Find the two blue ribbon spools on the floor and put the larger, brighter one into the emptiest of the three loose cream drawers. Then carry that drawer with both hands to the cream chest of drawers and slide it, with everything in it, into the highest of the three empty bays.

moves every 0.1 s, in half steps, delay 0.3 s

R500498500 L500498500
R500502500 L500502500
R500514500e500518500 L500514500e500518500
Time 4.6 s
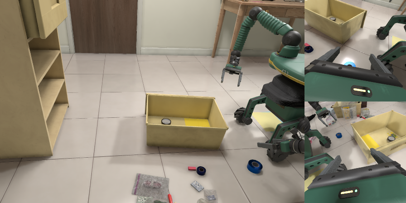C531 R658673616476560424403492524110e691556668 L675698483463556574591507540110e722585442

R502530501e500534500 L500530500e500534500
R502544501e499546502 L502544501e500546500
R500546500e498548504 L500546500e499548502
R500542500e499544502 L500540500e499544502
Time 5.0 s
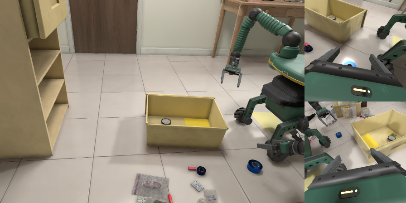C531 R658676616476560424403492524110e691558668 L675700483463556574591506540110e722586442

R500538500e498540499 L500538500e500540500
R500534500e499536497 L500534500e500538500
R500534500e501538498 L500536500e500538500
R502536501e501540498 L500536500e500540500
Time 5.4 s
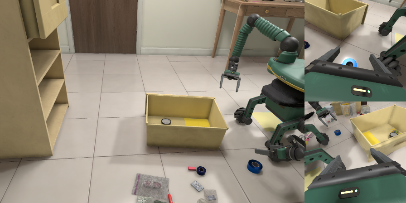C531 R658687616476560424403493524110e691570668 L675711483463556574591506540110e722598442

R502532501e502534496 L502530501e500534500
R500516500e502520496 L500516500
hold
hold
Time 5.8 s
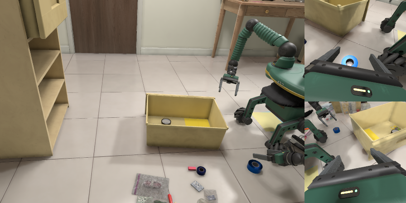C531 R658694616476560424403493525110e691576668 L675719483463556574591506540110e722605442

hold
hold
L500498500500498500493
L499504497497494497500
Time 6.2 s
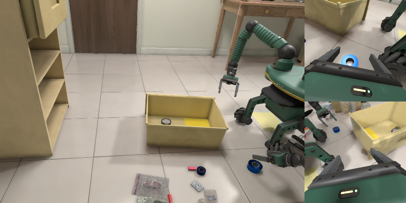C531 R658696616476560424403493524110e691578668 L675720483463556574591507540110e722607442

L499510493494486493500
L498516490491478490500
L499522487490472487500
L499522487490472487500
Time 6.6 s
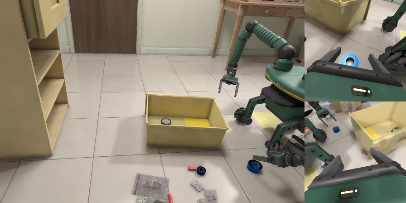C531 R658696616476560424403493524110e691578668 L675721483462558572590505543103e722607442

L498516488492476488500
L499510491493482491500
L500508494496488494500
hold
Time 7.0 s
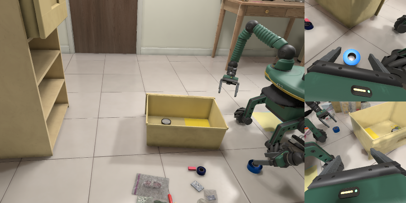C531 R658696616476560424403493524110e691578668 L674726480455566560580501560103e726605440

hold
hold
hold
hold
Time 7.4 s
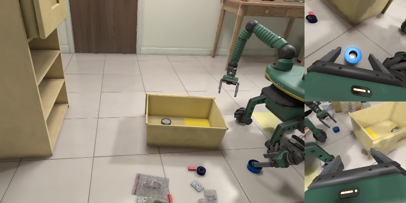C531 R658696616476560424403493524110e691578668 L674728479453569555576500565103e728605439

L500496500
hold
L498496499
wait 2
L494518508
L488542514
L482556516497498501500
L480554516
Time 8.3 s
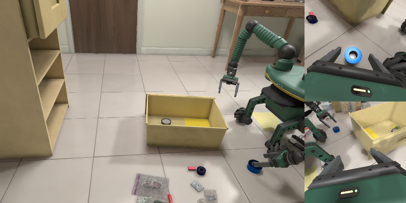C531 R658696616476560424403493524110e691578668 L674727479453569555576500565103e727605439

L486542514
L490528509
L494514504
hold
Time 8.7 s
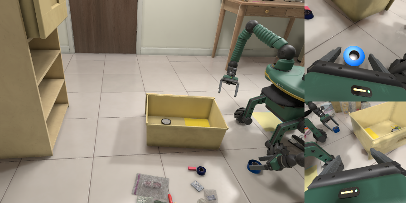C531 R658696616476560424403493524110e691578668 L671738482453569554575500566103e725616441

hold
hold
L500496500500500500496
hold
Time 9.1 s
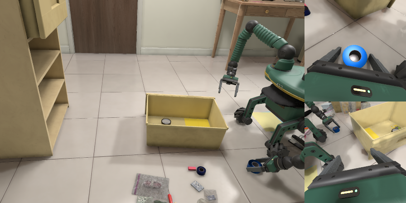C531 R658696616476560424403493524110e691578668 L669742484452570554575501566103e724620442

L500498500500500500496
L500498500500500500496
L500498500500500500496
L500496500500500500496
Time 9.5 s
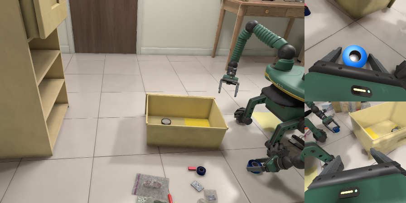C531 R658696616476560424403493524110e691578668 L669742484453570554575501566097e724620442

L500496500500500500496
L500498500500500500496
L500498500500500500496
L502498501500500500496
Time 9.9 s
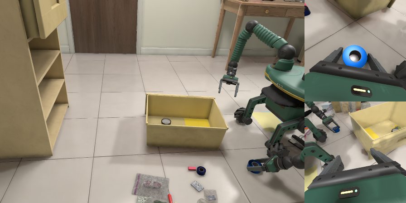C531 R658696616476560424403493524110e691578668 L669742483453570554575500566089e724620442

L500496500500500500496
L500496500500500500496
L500498500500500500496
hold
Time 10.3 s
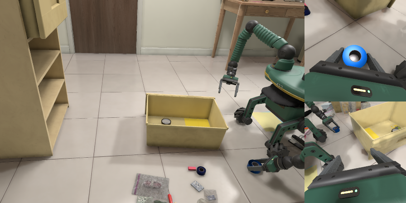C531 R658696616476560424403493524110e691578668 L669742484453570554575500566081e724620442

L500498500500500500496
L500498500500500500496
L500498500500500500505
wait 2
R504482491497506503500 L497482497
R508462482493514506500 L494464493
R512440472492522510500 L490446492
R508426466490526509500 L488434488
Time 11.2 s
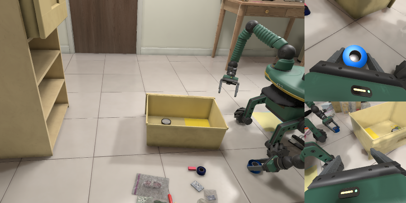C531 R658695616476560424403492525110e691578668 L669742483453570554575500566079e724620442

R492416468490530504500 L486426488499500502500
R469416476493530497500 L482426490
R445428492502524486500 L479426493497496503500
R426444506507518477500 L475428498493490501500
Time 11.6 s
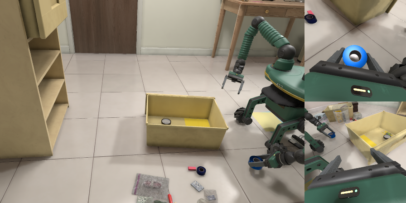C531 R660682610459553426410489542110e701572671 L667730481453570553575500566079e724610441

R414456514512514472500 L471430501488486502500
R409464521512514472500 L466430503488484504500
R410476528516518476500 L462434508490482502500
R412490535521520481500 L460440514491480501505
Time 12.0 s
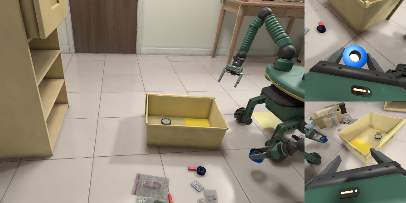C531 R647669609455561435417499556110e704555660 L662715480449572548572504570079e726596441

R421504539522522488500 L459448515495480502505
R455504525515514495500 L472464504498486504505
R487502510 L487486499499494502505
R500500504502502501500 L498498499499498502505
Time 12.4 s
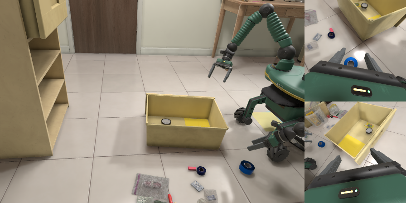C531 R627665615459576449425504566110e697547644 L654702482443575535561510578069e741595436

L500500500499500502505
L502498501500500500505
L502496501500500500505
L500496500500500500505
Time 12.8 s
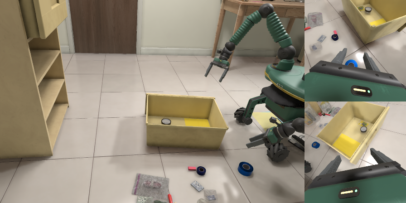C531 R624666617458579455428502570110e695547641 L651700482441574531557512581059e750605435

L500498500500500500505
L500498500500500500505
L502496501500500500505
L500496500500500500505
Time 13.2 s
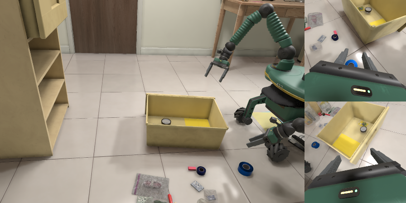C531 R624666617458579455429502570110e695547641 L651700482441574532558512581049e750605435

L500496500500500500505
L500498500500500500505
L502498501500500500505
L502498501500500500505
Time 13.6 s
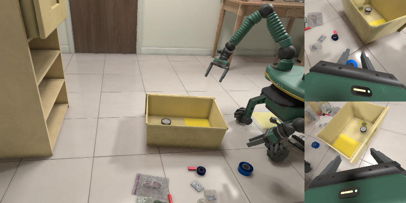C531 R624666617458579455429502570110e695547641 L651700482441574532558511581039e750605435

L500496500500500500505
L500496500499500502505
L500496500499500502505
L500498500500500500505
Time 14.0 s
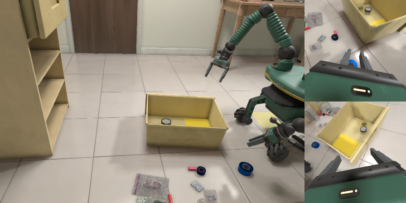C531 R624666617458579455429502570110e695547641 L651700482441574532558511581029e750605435

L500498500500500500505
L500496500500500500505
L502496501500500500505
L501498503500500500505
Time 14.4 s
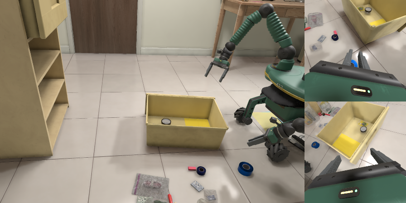C531 R624666617458579455429502570110e695547641 L651700482441574532558512581019e751605435

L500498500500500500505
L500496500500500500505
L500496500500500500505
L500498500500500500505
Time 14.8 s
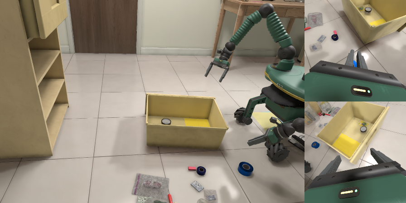C531 R624666617458579455429502570110e695547641 L651700483441574532558511581009e751605435

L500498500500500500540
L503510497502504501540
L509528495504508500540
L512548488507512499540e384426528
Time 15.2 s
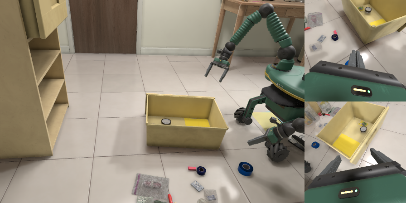C531 R624666617458579455429502570110e695547641 L651700482441574532558511581003e750605435

L510558476507514499540e356432544
L510560470507516499540e378480544
L514566471509518499540
L518566477510518498540
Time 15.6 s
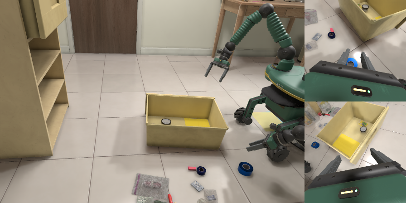C531 R624666617458579455429502570110e695547641 L653708481444573539563508577042e738596437

L516556483508514497540
L510540487505510498538
L508528490503508499500
L505514493
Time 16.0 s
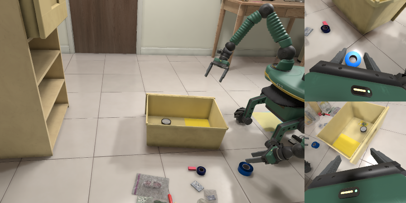C531 R624666617458579455429502570110e695547641 L656722475450570550572502569072e718599444

L501504498
hold
hold
L494516508
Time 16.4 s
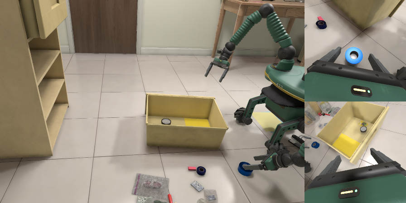C531 R624666617458579455429502570110e695547641 L657728473453570554576500565103e715607446

L489538515
L486552518502500501500
L484554517
L488544514
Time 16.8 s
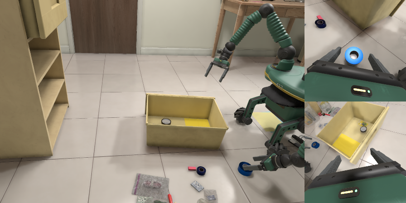C531 R624666617458579455429502570110e695547641 L657731474453570554576500565103e714608446

L492528510
hold
L499502502
hold
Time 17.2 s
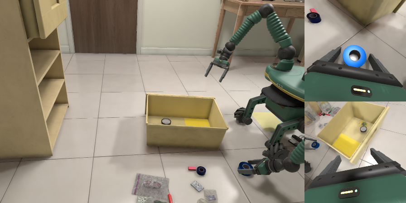C531 R624666617458579455429502570110e695547641 L654741477453569555576499565103e712620449

hold
L500496500499500502496
hold
L500496500500500500496
L500496500500500500496
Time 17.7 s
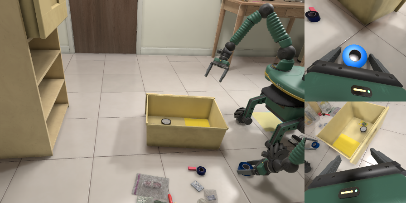C531 R624666617458579455429502570110e695547641 L654743478453569555576500566103e712622449

hold
L500498500500500500496
L500498500500500500496
L500496500500500500496
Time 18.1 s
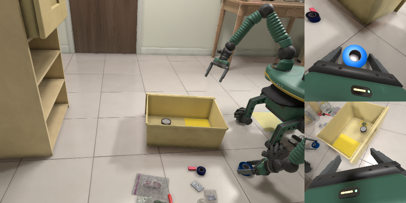C531 R624666617458579455429502570110e695547641 L653743478453569555576500565097e712622449

L500496500500500500496
L500496500500500500496
L500498500500500500496
L500498500500500500496
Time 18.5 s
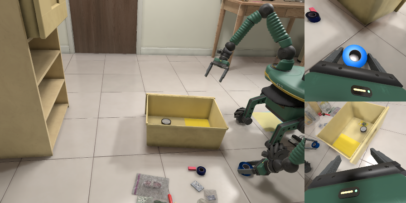C531 R624666617458579455429502570110e695547641 L653742478453569555576500565087e712622449

L500496500500500500496
L500496500500500500496
L500496500500500500496
L500498500500500500496
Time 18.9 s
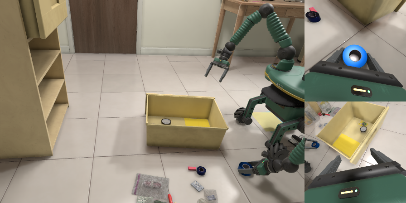C531 R624666617458579455429502570110e695547641 L653743478453569555576500565081e712622449

hold
L500498500500500500496
hold
L500498500500500500505
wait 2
R491502507504504500500 L497476497
R479508515509508499500 L492450492
R467512523515512500500 L485422489
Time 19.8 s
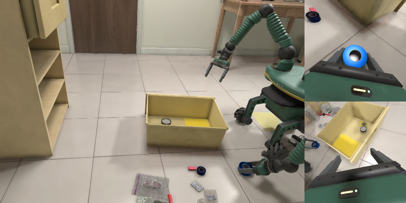C531 R624666617458579455429502570110e695547641 L653742478453569555576500565077e712622449

R458516528517514501500 L481404488498498499500
R452518526517518501500 L476394490496492500500
R456518518514522504500 L474396496493486501500
R464512504508520506500 L474414504492482503500
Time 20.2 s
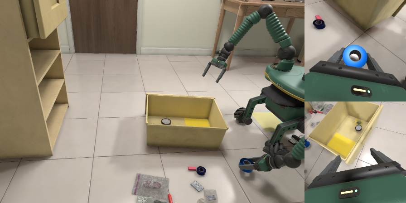C531 R618669621455582464433496574110e693548639 L651731476453570554575500566077e711613448

R482508492502516505500e497518529 L476432510492480503500
R486506486498514506500e486506492 L478442510493480501500
R488504486498514506500e476498460 L478450512495482502500
R486500488497512507500e474496448 L477460514499482502500e549508475
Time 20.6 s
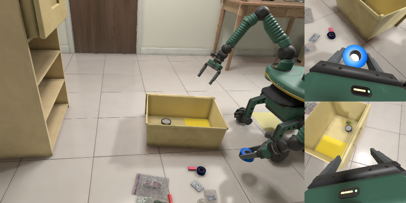C531 R610673623449583477444489582110e689551641 L646711476446572544567505574077e715593447

R490498487496512509500e479496452 L483470525503486499500e587568454
R491498485494512508500e480500459 L480466522502486501500e617620447
R491498481494512508500e480502459 L469454513500478504500e600630468
R490502472489514511500e477506456 L454446518502468505500e550612495
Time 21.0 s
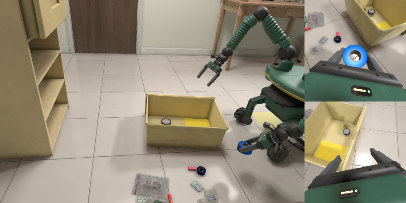C531 R607674620444580480453489587110e685552636 L641702478441573534556507582077e725589442

R490504466486518512500e477512456 L444444526505464504500e512600507
R489502463486520514500e478514460 L441444532507462505500e482586516
R491502464488518514500e477516467 L447448534508464506500
R493502469488516512500 L455454531507468505500
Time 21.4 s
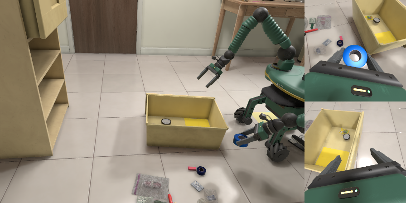C531 R605675615437575481462492592110e681552627 L633693483435572524540506591077e743613436

R496500474489514511500 L461462527505474504500
R495500481492512508500 L471470523505480504500
R497500486496506505500 L482480516504486502500
L492490510
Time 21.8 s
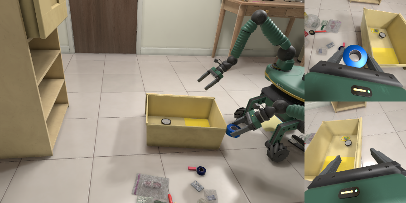C531 R603676607427566483476499597110e676556619 L622682490428569509514502599077e735629440

hold
R500496500
hold
hold
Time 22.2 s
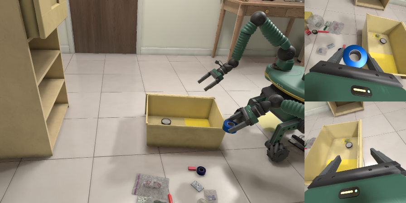C531 R603676605425564484479500598110e675557617 L619680492427568506508500600077e732630442

hold
R502496501
R502494501
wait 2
R500498500
hold
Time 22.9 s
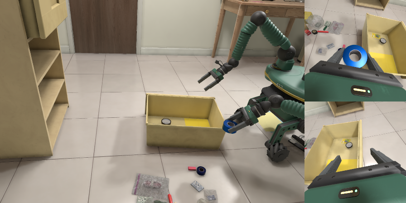C531 R603676605425564484479500598110e675556617 L619680492427568506508500600077e732630442

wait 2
B500499501
B500498501
hold
B500498501
B500497502
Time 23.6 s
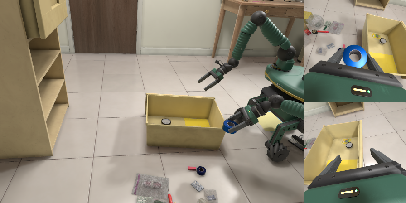C531 R603676605425564484479500598110e675556617 L619680492427568506508500600077e732630442

B501497502
B501497502
L500496500 B500496502
B500496502
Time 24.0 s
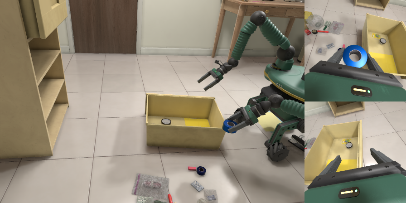C531 R602676605425564484479500598110e675556618 L619680492427568506507500600077e732630443

B500501500
hold
hold
hold
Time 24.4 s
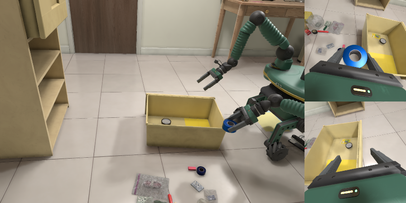C531 R602676606425564483478500598110e674556619 L619680493427568505507500600077e732630444

hold
hold
hold
hold
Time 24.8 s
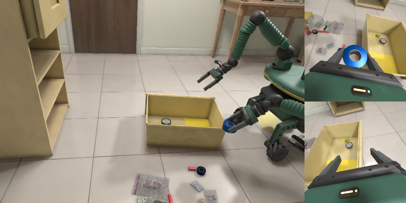C531 R602676606425565483478500598110e674556618 L619680492427568505507500600077e732630444

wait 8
B500501499
B500504498
B499506497
B499505497
B500499501
hold
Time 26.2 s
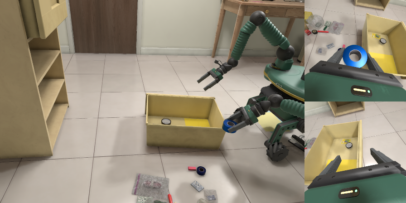C531 R602676605425565484478500598110e674556618 L619680492427568505507500600077e732630443

hold
hold
B502500499
B511499493
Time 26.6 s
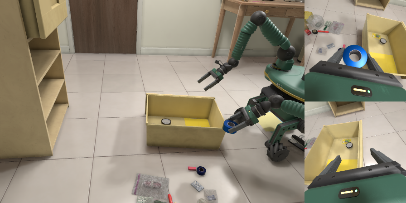C531 R602676605425565484479500598110e675556618 L619680492427568506508500600077e732630443

B524496486
B532495482
B529495483
B517497490
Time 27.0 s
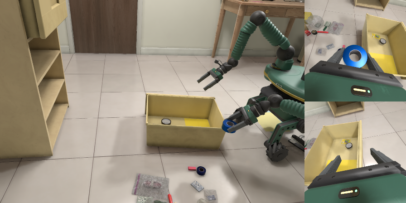C531 R601675606425564484479500598110e673556618 L617680493427568506508500600077e729630443

B505497498
B500493504
B500487508
B501480512
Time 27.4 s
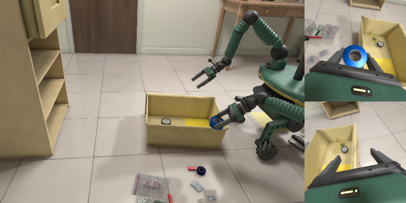C531 R591676613425565488484500599110e664556622 L602681499428568509513500599077e712630444

B502473515
B502467519
B503462522
B504457525
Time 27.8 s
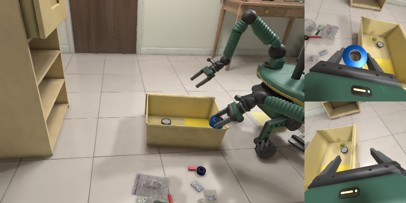C531 R589675615425565486482500598110e662556625 L602680501427568508511500599077e714630448

B505452528
B505447530
B505443533
B506440535
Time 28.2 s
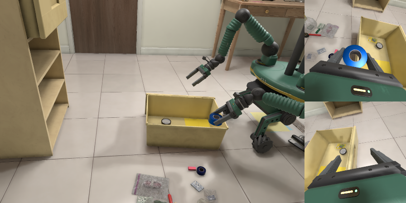C531 R582676620426565481475500597110e654556636 L603680508427568503504500600077e717630463

B506437537
B507434538
B507431539
B507430540
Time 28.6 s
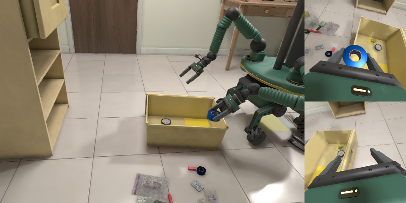C531 R570676628428565474466500594110e640556650 L602680518427568496494500600077e721630484

B507429541
B507429541
B507430541
B507431540
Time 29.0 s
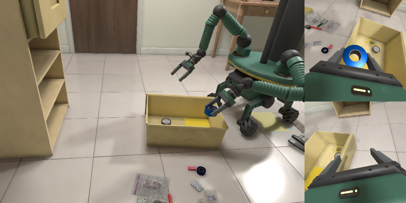C531 R554676636433565464453500588110e617556670 L600680532428568486480500598077e722630518

B507432539
B507434538
B507436537
B506439535
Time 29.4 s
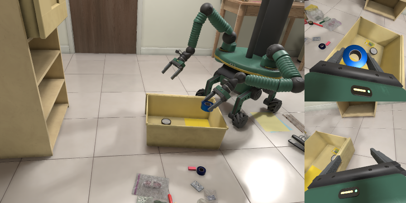C531 R537676641438565456442500582110e597556683 L597680544431568477468500595077e720630546

B505443533
B505448530
B505453528
B504457525
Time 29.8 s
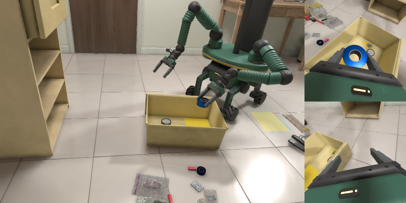C531 R524676644442565450434500575110e581556690 L593680553433568470459500591077e716630564

B503462522
B502468518
B502474515
B502481511
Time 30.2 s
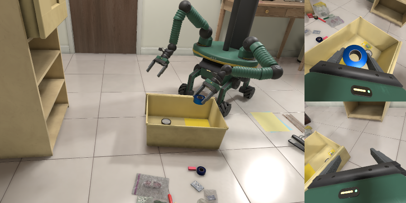C531 R512676645447565445428500569110e565556696 L589680561436568464451500587077e710630582

B501487508
B500493504
B501495504
B505490511
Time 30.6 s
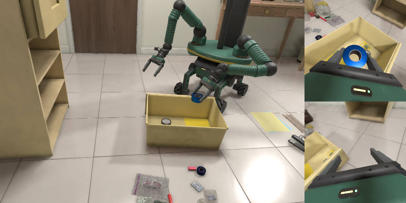C531 R505676646450565442425500566110e556556699 L586680565438568461447500585077e706630592

B510480522
B514468534
B518459544
B522452552
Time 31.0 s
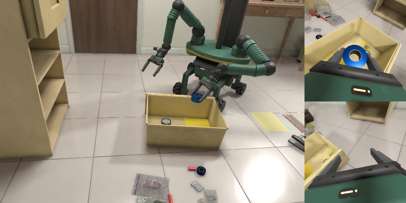C531 R504675644451564441423500564110e553556698 L586680565439568460445500583077e706630595

B525448558
B527445562
B528444563
B528444562
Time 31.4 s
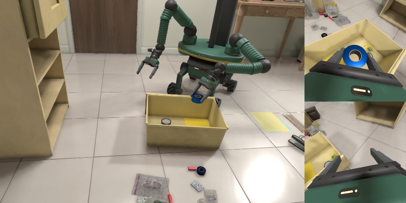C531 R495676630459564436416500554110e537557690 L587680562444568452435500576077e701630607

B526447559
B523452553
B519460545
B515468536
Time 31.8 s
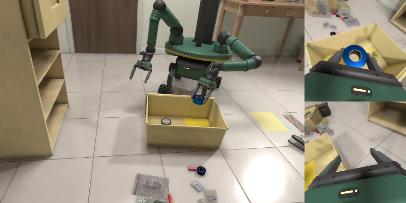C531 R486676607472565429407500537110e516556674 L589680558455568442421500562077e693630624

B510477525
B505488514
hold
hold
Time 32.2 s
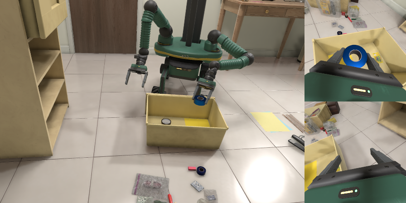C531 R482676588483565426402500522110e501556658 L591680555464568436413500549077e683630637

hold
hold
hold
hold
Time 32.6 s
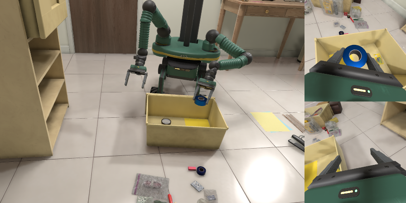C531 R482676586484565425402500520110e500556657 L592680555465568436412500548077e683630638

hold
Le502482494
Le504446482
Le501418474
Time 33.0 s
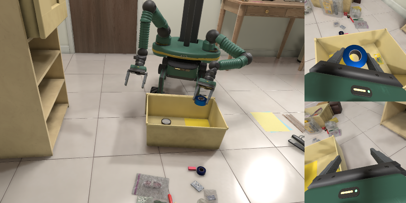C531 R482676586484564425402500520110e500556657 L592680555465568436412500548077e683630638

Le495408472
Le489410474
Le483418476
Le478420478
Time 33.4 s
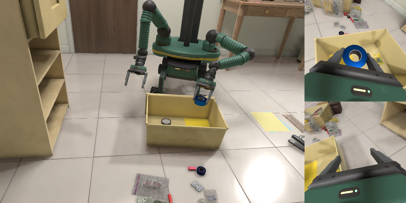C531 R482676586484565425402500520110e500556657 L592680555465568435412500548077e684621635

Le470424479
Le470432483
R500494500500500500460 L496496498e464434483
R502488500500498500460 L482500488500502500500e453454475
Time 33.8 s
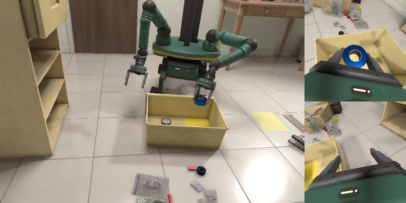C531 R482676586484565425402500520110e500556657 L592680555465568436412500548077e681603630

R504482498500494502460 L463506475
R506470494500490502471 L441510459502504498500
R506464492500488502500 L425516448502506498500
R508460494500486504500 L419522444500506498500
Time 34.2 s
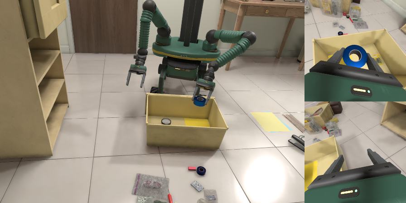C531 R482674586485565425402500519081e500556658 L589681553464568436413500548077e673590625

R508460494502486504500 L421532446500506500500
R508458492502486504500 L437558457500504500500
R508458492500486502500 L459582473500502500500
R510460494500484502500 L482600488
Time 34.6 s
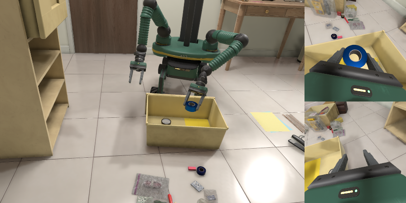C531 R484667584490565424401497510059e501551662 L573686542462569438415500552077e657593616

R510460494500484502500 L496604498
R510458492500486504500 L502608502498500500500
R510458492500486504500 L502608502
R508460492502486502500 L502604502
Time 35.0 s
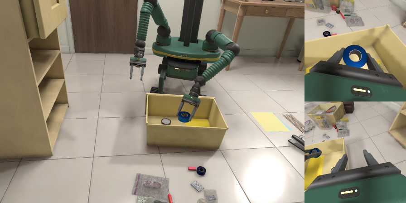C531 R486658582498565424400494498059e501545670 L565707536462570439415500553077e644613611

R506464494502488502500 L504596502
R506468496500490502500 L504580504
R506474496500490502500 L504564504
R504482498 L502542502
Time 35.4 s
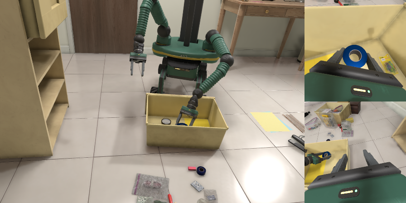C531 R487651581503566425401492489059e501543674 L565727536461569439416500554077e641628614

R502488500500496500500 L502526500
R502492500
L500500502
hold
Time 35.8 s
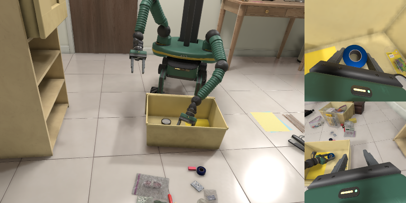C531 R488647580507566425402491483059e501541678 L566741536461569439415500553077e635642619

hold
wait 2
R506508500504494504500e488508498 L500496500500500500522
R512520500510488508500 L500494500
R518530498514482510500 L500484500
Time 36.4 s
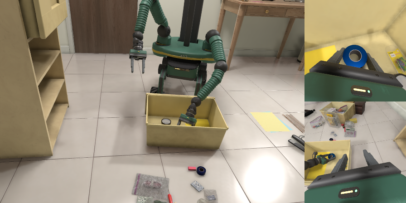C531 R488646580507566425402491483059e501541678 L566741536462569439415500553077e635642619

R524536495516476512500 L502468500
R524542497518476514500 L500444500
R522544498520476514500 L500424500
R524546497520474514500 L500406500
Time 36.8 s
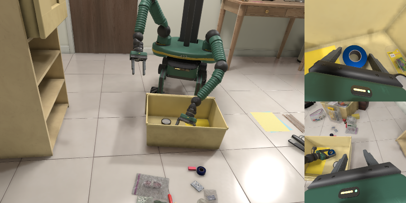C531 R491651580510571431404488475059e498543677 L566740536462569439415500553099e635641618

R528554497520476514500 L500396500
R532566489516484510500 L500390500
R536576483 L500390500
R530568481498506498500 L500398500
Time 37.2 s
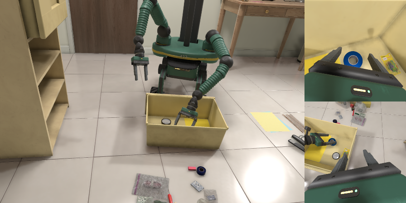C531 R496661578514581444412484455059e502547667 L566725536462569439415500553099e642629614

R522552486490516494500 L502406500e502412496
R518544490486520490500e345594543 L516416508500496500500
R512530488484524486500e329630566 L542428521498488502500
R506512478478528486500e359646567 L571450533496482502500
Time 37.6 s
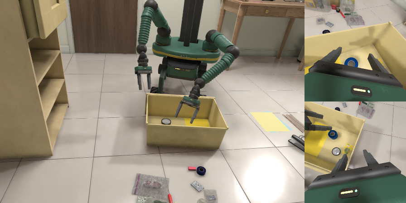C531 R502676575515585450415485449059e501556657 L566703537462569439415500553099e646610612

R502510480478528486500e401642558 L589478540496478502500
R504512480478528486500 L597498544494476502500
R504516482478528486500 L599506546494474502500
R504518486480526486500 L601508548494474502500
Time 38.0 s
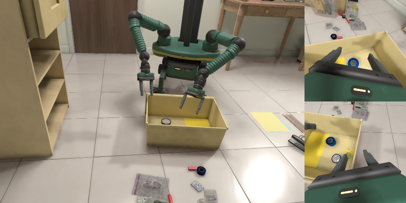C531 R506685572512579439407488465059e471580666 L575689541466568435411500547099e655598615

R504518488482524486500 L601508548494474502500
R504514488484522490500 L601508548494474502500
R504510492486518492500 L601508548496474502500
R504506496490510494500 L597508544496474500500
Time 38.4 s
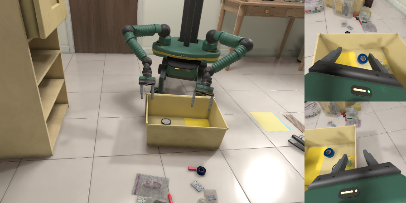C531 R507690569506568427401494486059e461607674 L596689551478565427405501530099e672602623

L587506540494476500500
R500498500498502500500 L573506534496480500500
L557504527496486502500
L538502517498490500500
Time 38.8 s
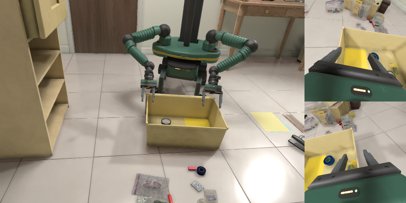C531 R507693567501560420400500499059e462623678 L617691561491562422401500512099e685606634

L516500508
L504498502
hold
hold
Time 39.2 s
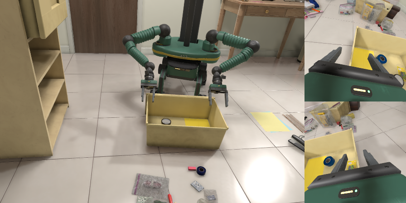C531 R507693567500560420400500500059e462624678 L630693567500560420400500500099e691608642

Le504510506
Le515540526
Le521562542
Le519566546
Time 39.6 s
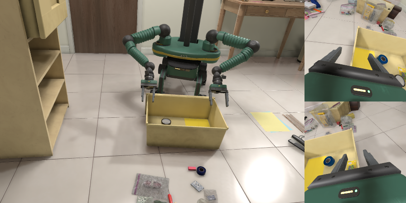C531 R507693567500560420400500500059e462624678 L630693567500560420400500500099e691608642

Le513568546
Le507550534
hold
hold
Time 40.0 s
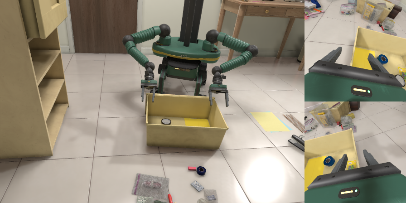C531 R507693567500560420400500500059e462624678 L630693567500561421400500500099e695619649

hold
hold
R500518500500500500480 L500518502498500500496
R500538500 L500538502
R500552500 L502552502500500500496
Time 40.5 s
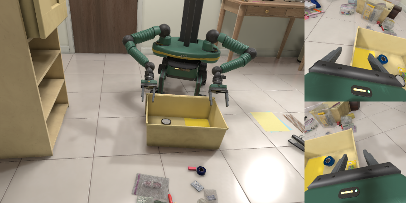C531 R507693567500560420400500500059e462624678 L630693567500561420400500500099e696625653

R500554500 L502554502500500502496
R502546500 L500546502
R502532500 L500532502500500500496
R500514500 L500514502
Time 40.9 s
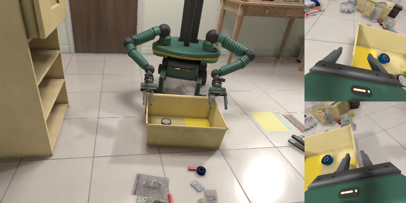C531 R507700566500560420400500500039e463629678 L630700567500560420400500500095e694630654

R500502502500498500500
L500500500498500500496
R498500500500500500500 L500500500498500500496
L500500500498500500496
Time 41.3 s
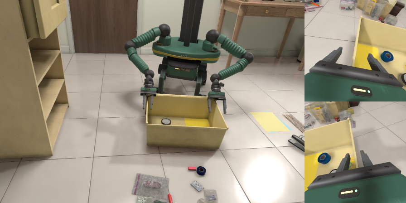C531 R508707566500560420400500500039e466635678 L630708567500561420400500500092e693634654

L500498500496500500496
R500498500 L500498500496500500496
L500500500498500500496
L500500500498500500496
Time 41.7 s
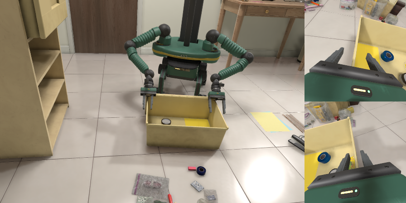C531 R508708566500561421400500499039e465634678 L630708567500561421400500500083e693634654

L500498500496500500496
L500498500496500500496
L500498500498500500496
L500500500498500500496
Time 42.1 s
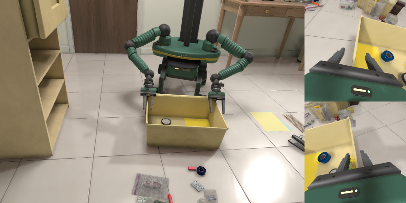C531 R508708566500561421400500499039e465634678 L630708567500561421400500500075e693634654

L500498500496500500496
L500498500496500500496
L500500500498500500496
L500500500498500500496
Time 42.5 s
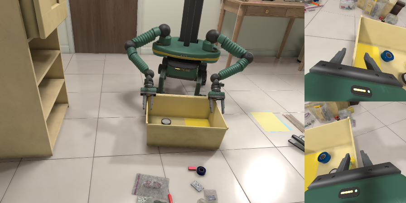C531 R508708566500561421400500499039e465634678 L630708567500561421400500500068e693634654

L500498500496500500496
L502498500496498500496
L502500500498498500496
L500500500498500500496
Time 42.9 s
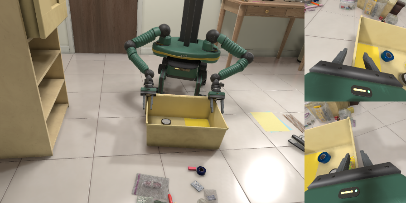C531 R508708566500561421400500499039e465634678 L630708567500561421400500500060e693634654

L500498500496500500496
L500498500496500500496
L500500500498500500496
L500500500498500500496
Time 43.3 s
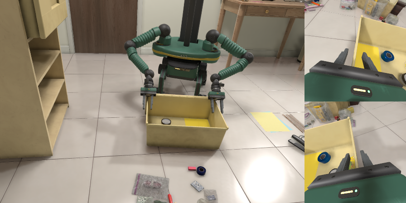C531 R508708566500561421400500499039e465634678 L630708567500561421400500499052e693634654

L500498500496500500496
L500498498496500500496
R500498500498500500460 L500500500498500500460
L500500500498500500460
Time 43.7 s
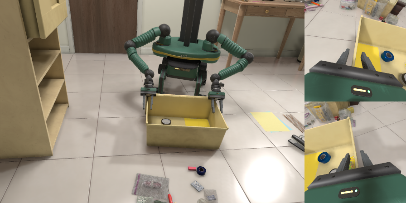C531 R508708566500561421400500499039e465634678 L630708567500561421400500499044e693634654

hold
hold
R506498500 L498498500
L496498500496500498500
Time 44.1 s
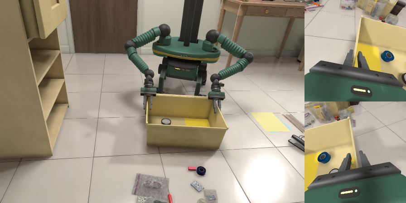C531 R508708566500561421400500499024e465634678 L630708567501561421400500499013e693634654

hold
hold
R506486500 L498486500
R504470500 L496470498498500494500
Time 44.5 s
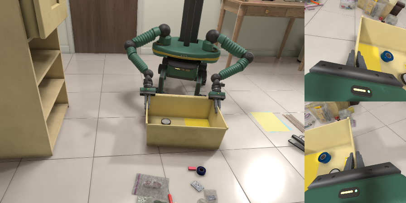C531 R507708566502561421400501499009e465633678 L630708567499561421400498500009e694634655

R504442500502502506500 L496442498500500494500
R502416504 L494420500502500494500
R496398508502504506500 L488404494500502494500
R490392512500506506500 L482396490498504494500
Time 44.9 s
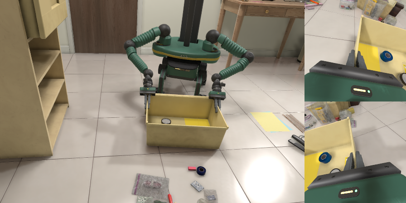C531 R507706566502560420400503499009e464633679 L631706567498561421400497500009e694633656

R486388516500506506500 L478390490496506492500
R484388518498508506500 L476390489496506492500
R484388520498508506500 L476390489496508492500
R484386522498508506500 L474392489494508492500
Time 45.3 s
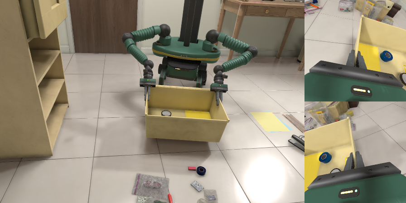C531 R505689568501563423400503501008e460617679 L629689566496564423400496502009e697620653

R485386524498508506500 L474392491494508492500
R487388526498508506500e503420530 L476390495494506492500
R489390528498506506500e507424534 L478390498494506492500
R491390530498506506500e513422536 L480390502494506492500
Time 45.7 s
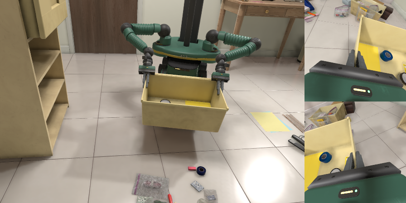C531 R501667573496563423400503507008e458600684 L624668564492564423400496507009e697604651

R493390534500506506500e519420538 L482390506494506492500e486434508
R495390536500506508500 L484390510494504492500e486436512
R497392538498506508500 L486390514494504492500e486438518
R499392538498504508500 L488390518494504492500
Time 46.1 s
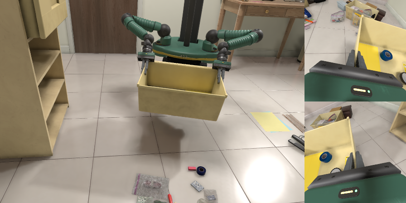C531 R498645579492563423401503512008e458584693 L620646563488564424401496513009e696589653

R499394540498504508500 L488390522
R501394542498504508500 L491390524492502494500
R501394542498504508500 L491392528494502494500
R503396542500504508500 L491394526494502494500
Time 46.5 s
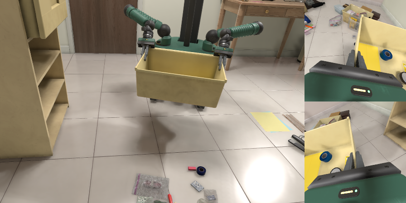C531 R496624587489564424401503516008e463570705 L618625566485564425402496517009e695577659

R503410536498504508500 L491408524494502494500
R503424530498504508500 L492422518492502494500
R502442522 L492440514494502494500
R504458516 L494456512
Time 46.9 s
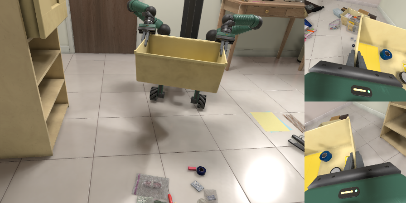C531 R495604596487564424402503519008e467563716 L616604572483564426402496520009e693570665

R504476510 L496474508
R504486506 L496484506
hold
hold
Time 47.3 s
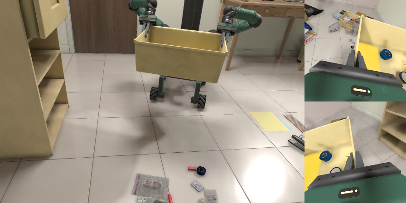C531 R495592600486563423402503521008e468562721 L616592574481563425402497522009e693567666

hold
B503502496
B508506488
B513511480
B519515472
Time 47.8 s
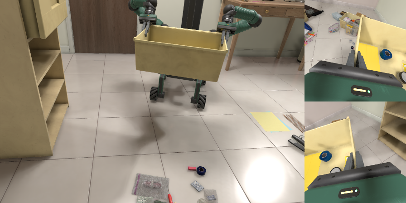C531 R495591601486562423402503521008e468562721 L615592574481563424402497522009e692567667

B524519464
B529522456
B534525449
B539528443
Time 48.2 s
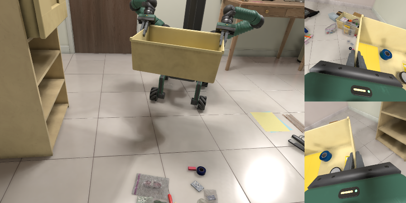C531 R491591600481562424404503526008e472562721 L610591567477563426404497527009e693567654

B542531438
B545533433
B549535428
B551536424
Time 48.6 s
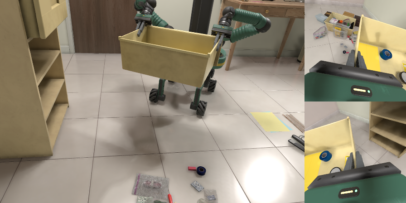C531 R481591598468562429410503543008e485562721 L592591544464563431410497544009e687567610

B553537422
B554538421
B555539420
B555539420
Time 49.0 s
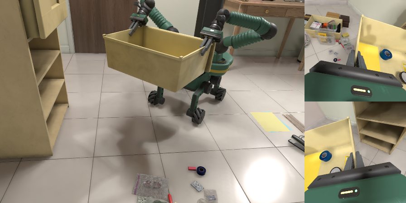C531 R467591599453562438422503562008e499562718 L563592521449563441422497563009e671567563

B554538421
B553537422
B551536425
B548535429
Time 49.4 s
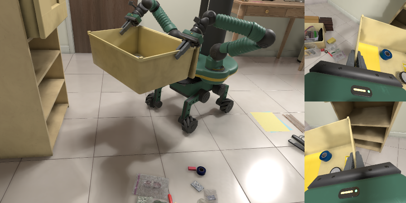C531 R455591602440562449437503578008e510562712 L532592505438563453438496578009e650567528

B545533433
B542530438
B538527444
B533524451
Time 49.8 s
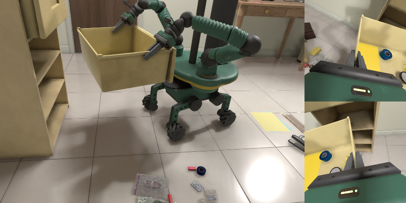C531 R442591608430562465457503590008e522562703 L495592497429563469458496591009e615567492

B528521458
B523518465
B518514472
B512510481
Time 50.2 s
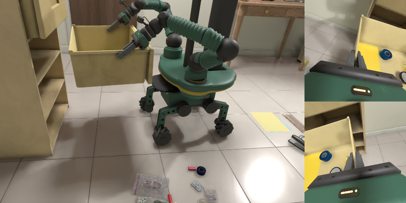C531 R434591615425562477474503596008e529562695 L466592496424563482474496597009e583567470

B507506489
hold
hold
hold
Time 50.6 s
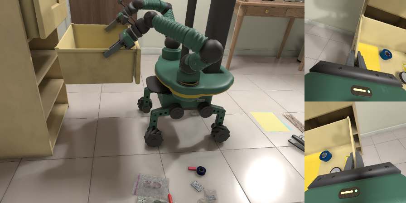C531 R430592619423562484482503598008e532562690 L452592498423563489483496598009e566567462

hold
hold
R489494502501500498500 L487494501501500498500
R474492501 L471490502
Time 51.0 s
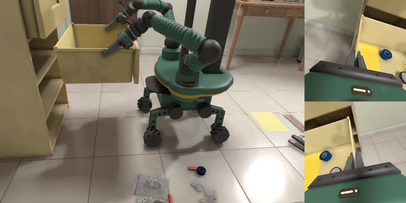C531 R430591620423562485483503598008e532562689 L451592498423563489484497599009e565567461

R463488501501500496500 L459486502498500495500
R459482502504500495500 L455482500498502495500
R454482502504500495500 L452480501498502495500
R454484502503500497500 L451480501498502495500
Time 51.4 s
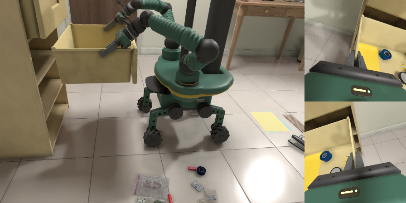C531 R427592620424563484483504598008e530562689 L447592498423564490484495599008e562566461

R458480503504500495500 L452482503498502495500
R456480503503500497500 L452484501500502496500
R456486498503500499500 L452486497
R456490496 L455490494
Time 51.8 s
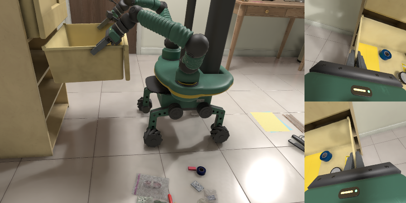C531 R417590620427566485484505599008e521560684 L437589498426567491484496599008e551563464

R467492496 L466492494
R477490498 L478490496
R482480497 L482480497
R480474497 L480474497
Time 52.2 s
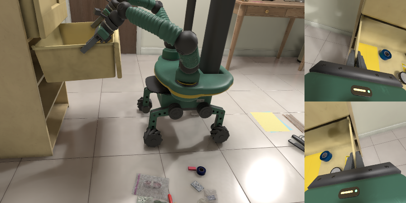C531 R406588620428568486485504599008e513559680 L425588498428569492484496599008e541562467

R478480496 L478480496
R478490496501500503500 L478490496
R480498497 L478498496497500503500
R482500497503500503500 L482502497
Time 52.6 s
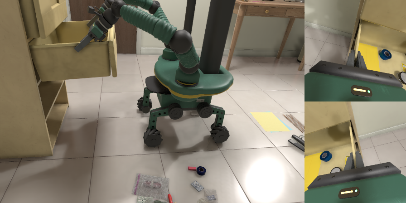C531 R401586619428568486485504599008e508559677 L420586497428569492484495599008e536561469

R490500498 L490500498
hold
hold
L506492502496500499500
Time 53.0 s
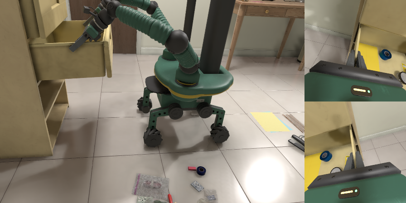C531 R395587618427566486485504599008e505560675 L414587496426567492485496599008e533562470

L504492501
R502492501 L502494501
R488498498504500501500 L488500498496500500500
R470504495502500505500 L470504495495500502500
R447510493502500505500 L448508491496500505500
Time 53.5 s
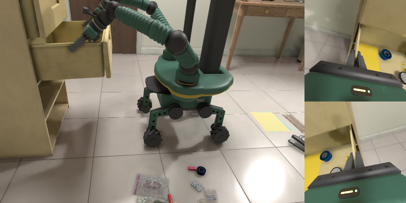C531 R395587618427566486485504599008e505560675 L414587496426567491485496599008e532562470

R431508489504500506500 L431510489496500505500
R420506487504500506500 L420508487496500505500
R417502488502500505500 L417502488
R423500490 L423500488496500500500
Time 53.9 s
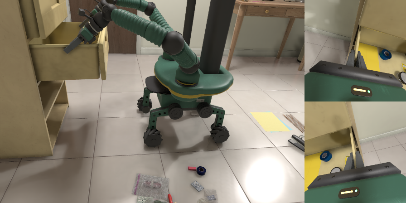C531 R386589617424564485484504599008e497563671 L405589495424564491485496599008e525565472

R433500490504500501500 L433500490496500500500
R447502493504500501500 L448500491496500500500
R462502494504500501500 L462502494
R482502497 L480502497
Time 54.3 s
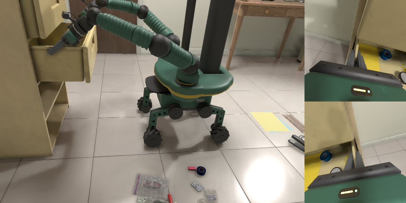C531 R370591614422561485484504599008e488567664 L389591492422562491485496599008e515569477

hold
R502502501
hold
R500504500503500497526 L502504501497500497526
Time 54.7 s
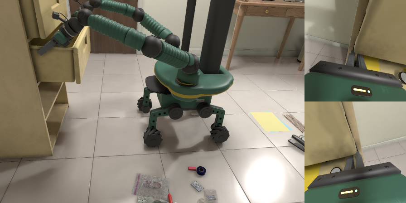C531 R361591613421559485484504599008e482570658 L380591491421560491485496599008e507572482

hold
hold
hold
R502498501500500500500 L503496499
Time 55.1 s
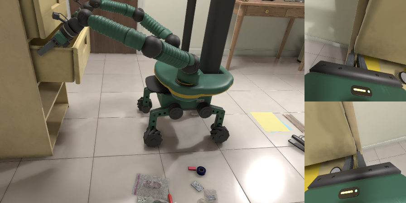C531 R361592613421560485484504599030e482571657 L380592491421560490485496599025e507572482

R514488503 L515488501500500500500
R528478504499500502500 L528476504
R550460508 L550462508
R567452510499500502500 L567452510499500502500
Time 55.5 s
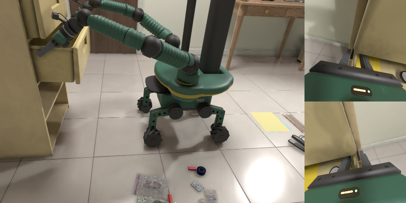C531 R361592613422561486484503599034e482571657 L380592491421561490485497599034e507572483

R583442512499500502500 L582444514e561470469
R592442511499500502500 L592444517501500503500e567470470
R600454506499500502500e571468544 L596454523
R606468497499500502500e574474543 L599470531499502502500
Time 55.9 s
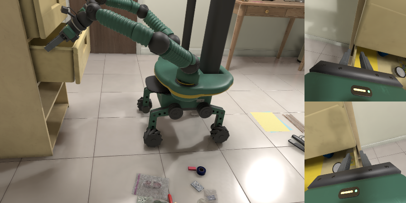C531 R372584615421559486485503599034e489565663 L391584493421560490485497599034e515567478

R608482492499500502500 L600484542499502502500
R608498485499498502500 L598500546501500503500
R595526480499498502500 L585528547
R576554475499500502500 L564556546500500500500
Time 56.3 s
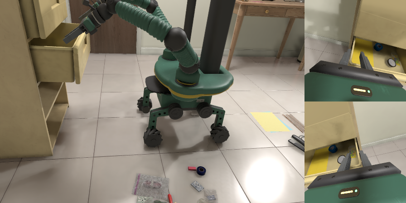C531 R394576615419557486485503599034e505557673 L412576499419558490486497599034e531560472

R543578471499500502500 L532578540499502502500
R517590472 L508588531
R503584475 L496584522502500501500
R498564482500500500500 L492566516
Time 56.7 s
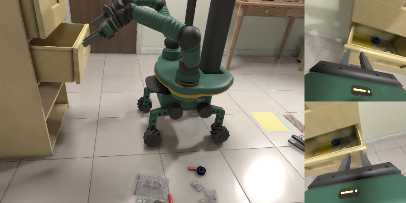C531 R412584611418555486485503599034e519554679 L428584508418556489485497599034e545558469

R485534488 L482534508
R471510493 L468510499
R462498494 L463498495
R458496493 L460496493
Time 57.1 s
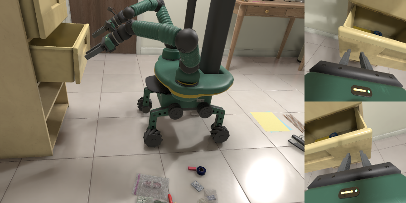C531 R412600606417554485485503599034e516555678 L426601513417555490485497599034e542560468

R452496492 L450496492
R439496492 L437496491
R425498489 L423496488
R413496486 L413496486
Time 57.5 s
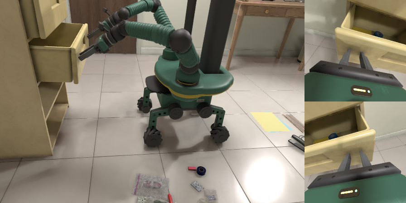C531 R402601605418555485485503599034e508556674 L416601511417556490485496599034e534561470

R407496486 L409496485
R409496487 L409496487e433534526
R412496488 L412496488e433536530
R417494488 L420496487
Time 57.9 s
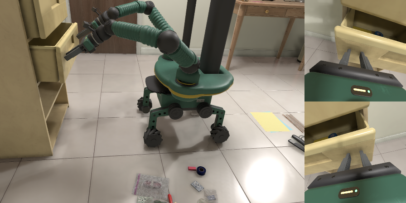C531 R386601602418555485485503599034e499559669 L400601509418556490485496599034e524564473

R431494489 L431494489
R445494492 L446496490
R463494495 L463496495
R477496498 L478496496499500502500
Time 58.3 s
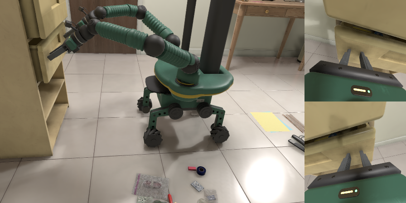C531 R368601599418555485484503599034e486566660 L382601506418556490486496599034e510571480

L484494496
hold
hold
R487502500
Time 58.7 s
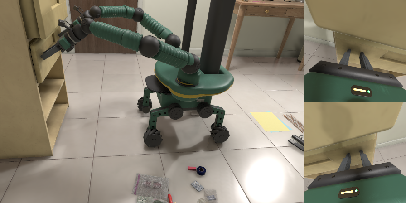C531 R362600599418555485485503599034e481570654 L376600505418556489485497599034e504573485

R489502500499500502540 L489502496499502502540
R506504502500500500540 L505504498500502500540
R529502509500500500540 L527504502500502500540
R562498513500500500536e537480544 L562500506503502499536
R587496520501500498500 L589496508501500498500
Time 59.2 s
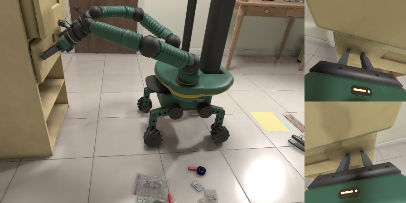C531 R362601599418555485485503599047e481570654 L376601505418556489485497599047e505573485

R595500521500500496500 L598502507500500496500
R597502521500500494500 L598502507e568476462
R589504519 L592502507501500496500
R577504516 L579502506502500494500
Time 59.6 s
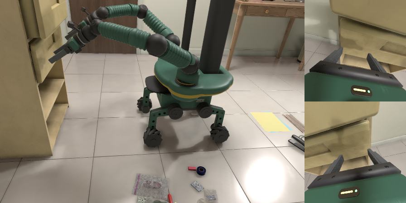C531 R375602602418556486485503599090e488565662 L390602506418557490485497599090e513569479

R561502514500500496500 L562502506
R545500511 L545502504
R524500505 L527500502
R508498501501498498500
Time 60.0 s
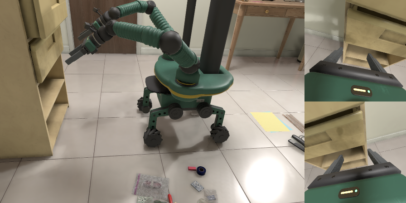C531 R393603606419557486485503599090e501559671 L407603508419558490485496599090e527564472

R503498499
hold
hold
hold
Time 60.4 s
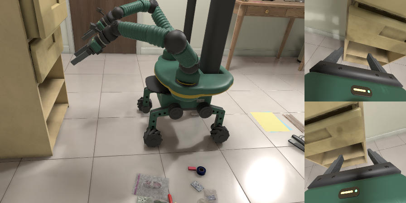C531 R397603607420558485484504599090e505557673 L412603508420559490485497599090e531563471

hold
hold
hold
hold
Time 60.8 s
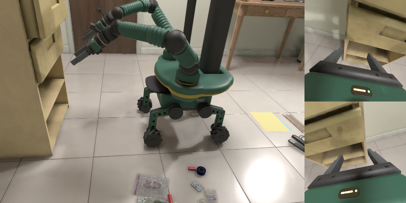C531 R397603606420559485484504599090e505557673 L412603508420559490485497599090e531563471

hold
hold
hold
hold
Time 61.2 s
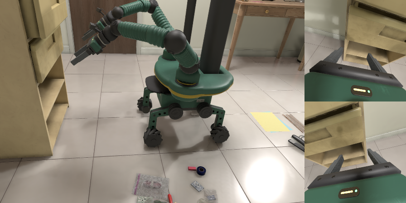C531 R397603606420559485484504599090e505557673 L412603508420559490485497599090e531563471

done
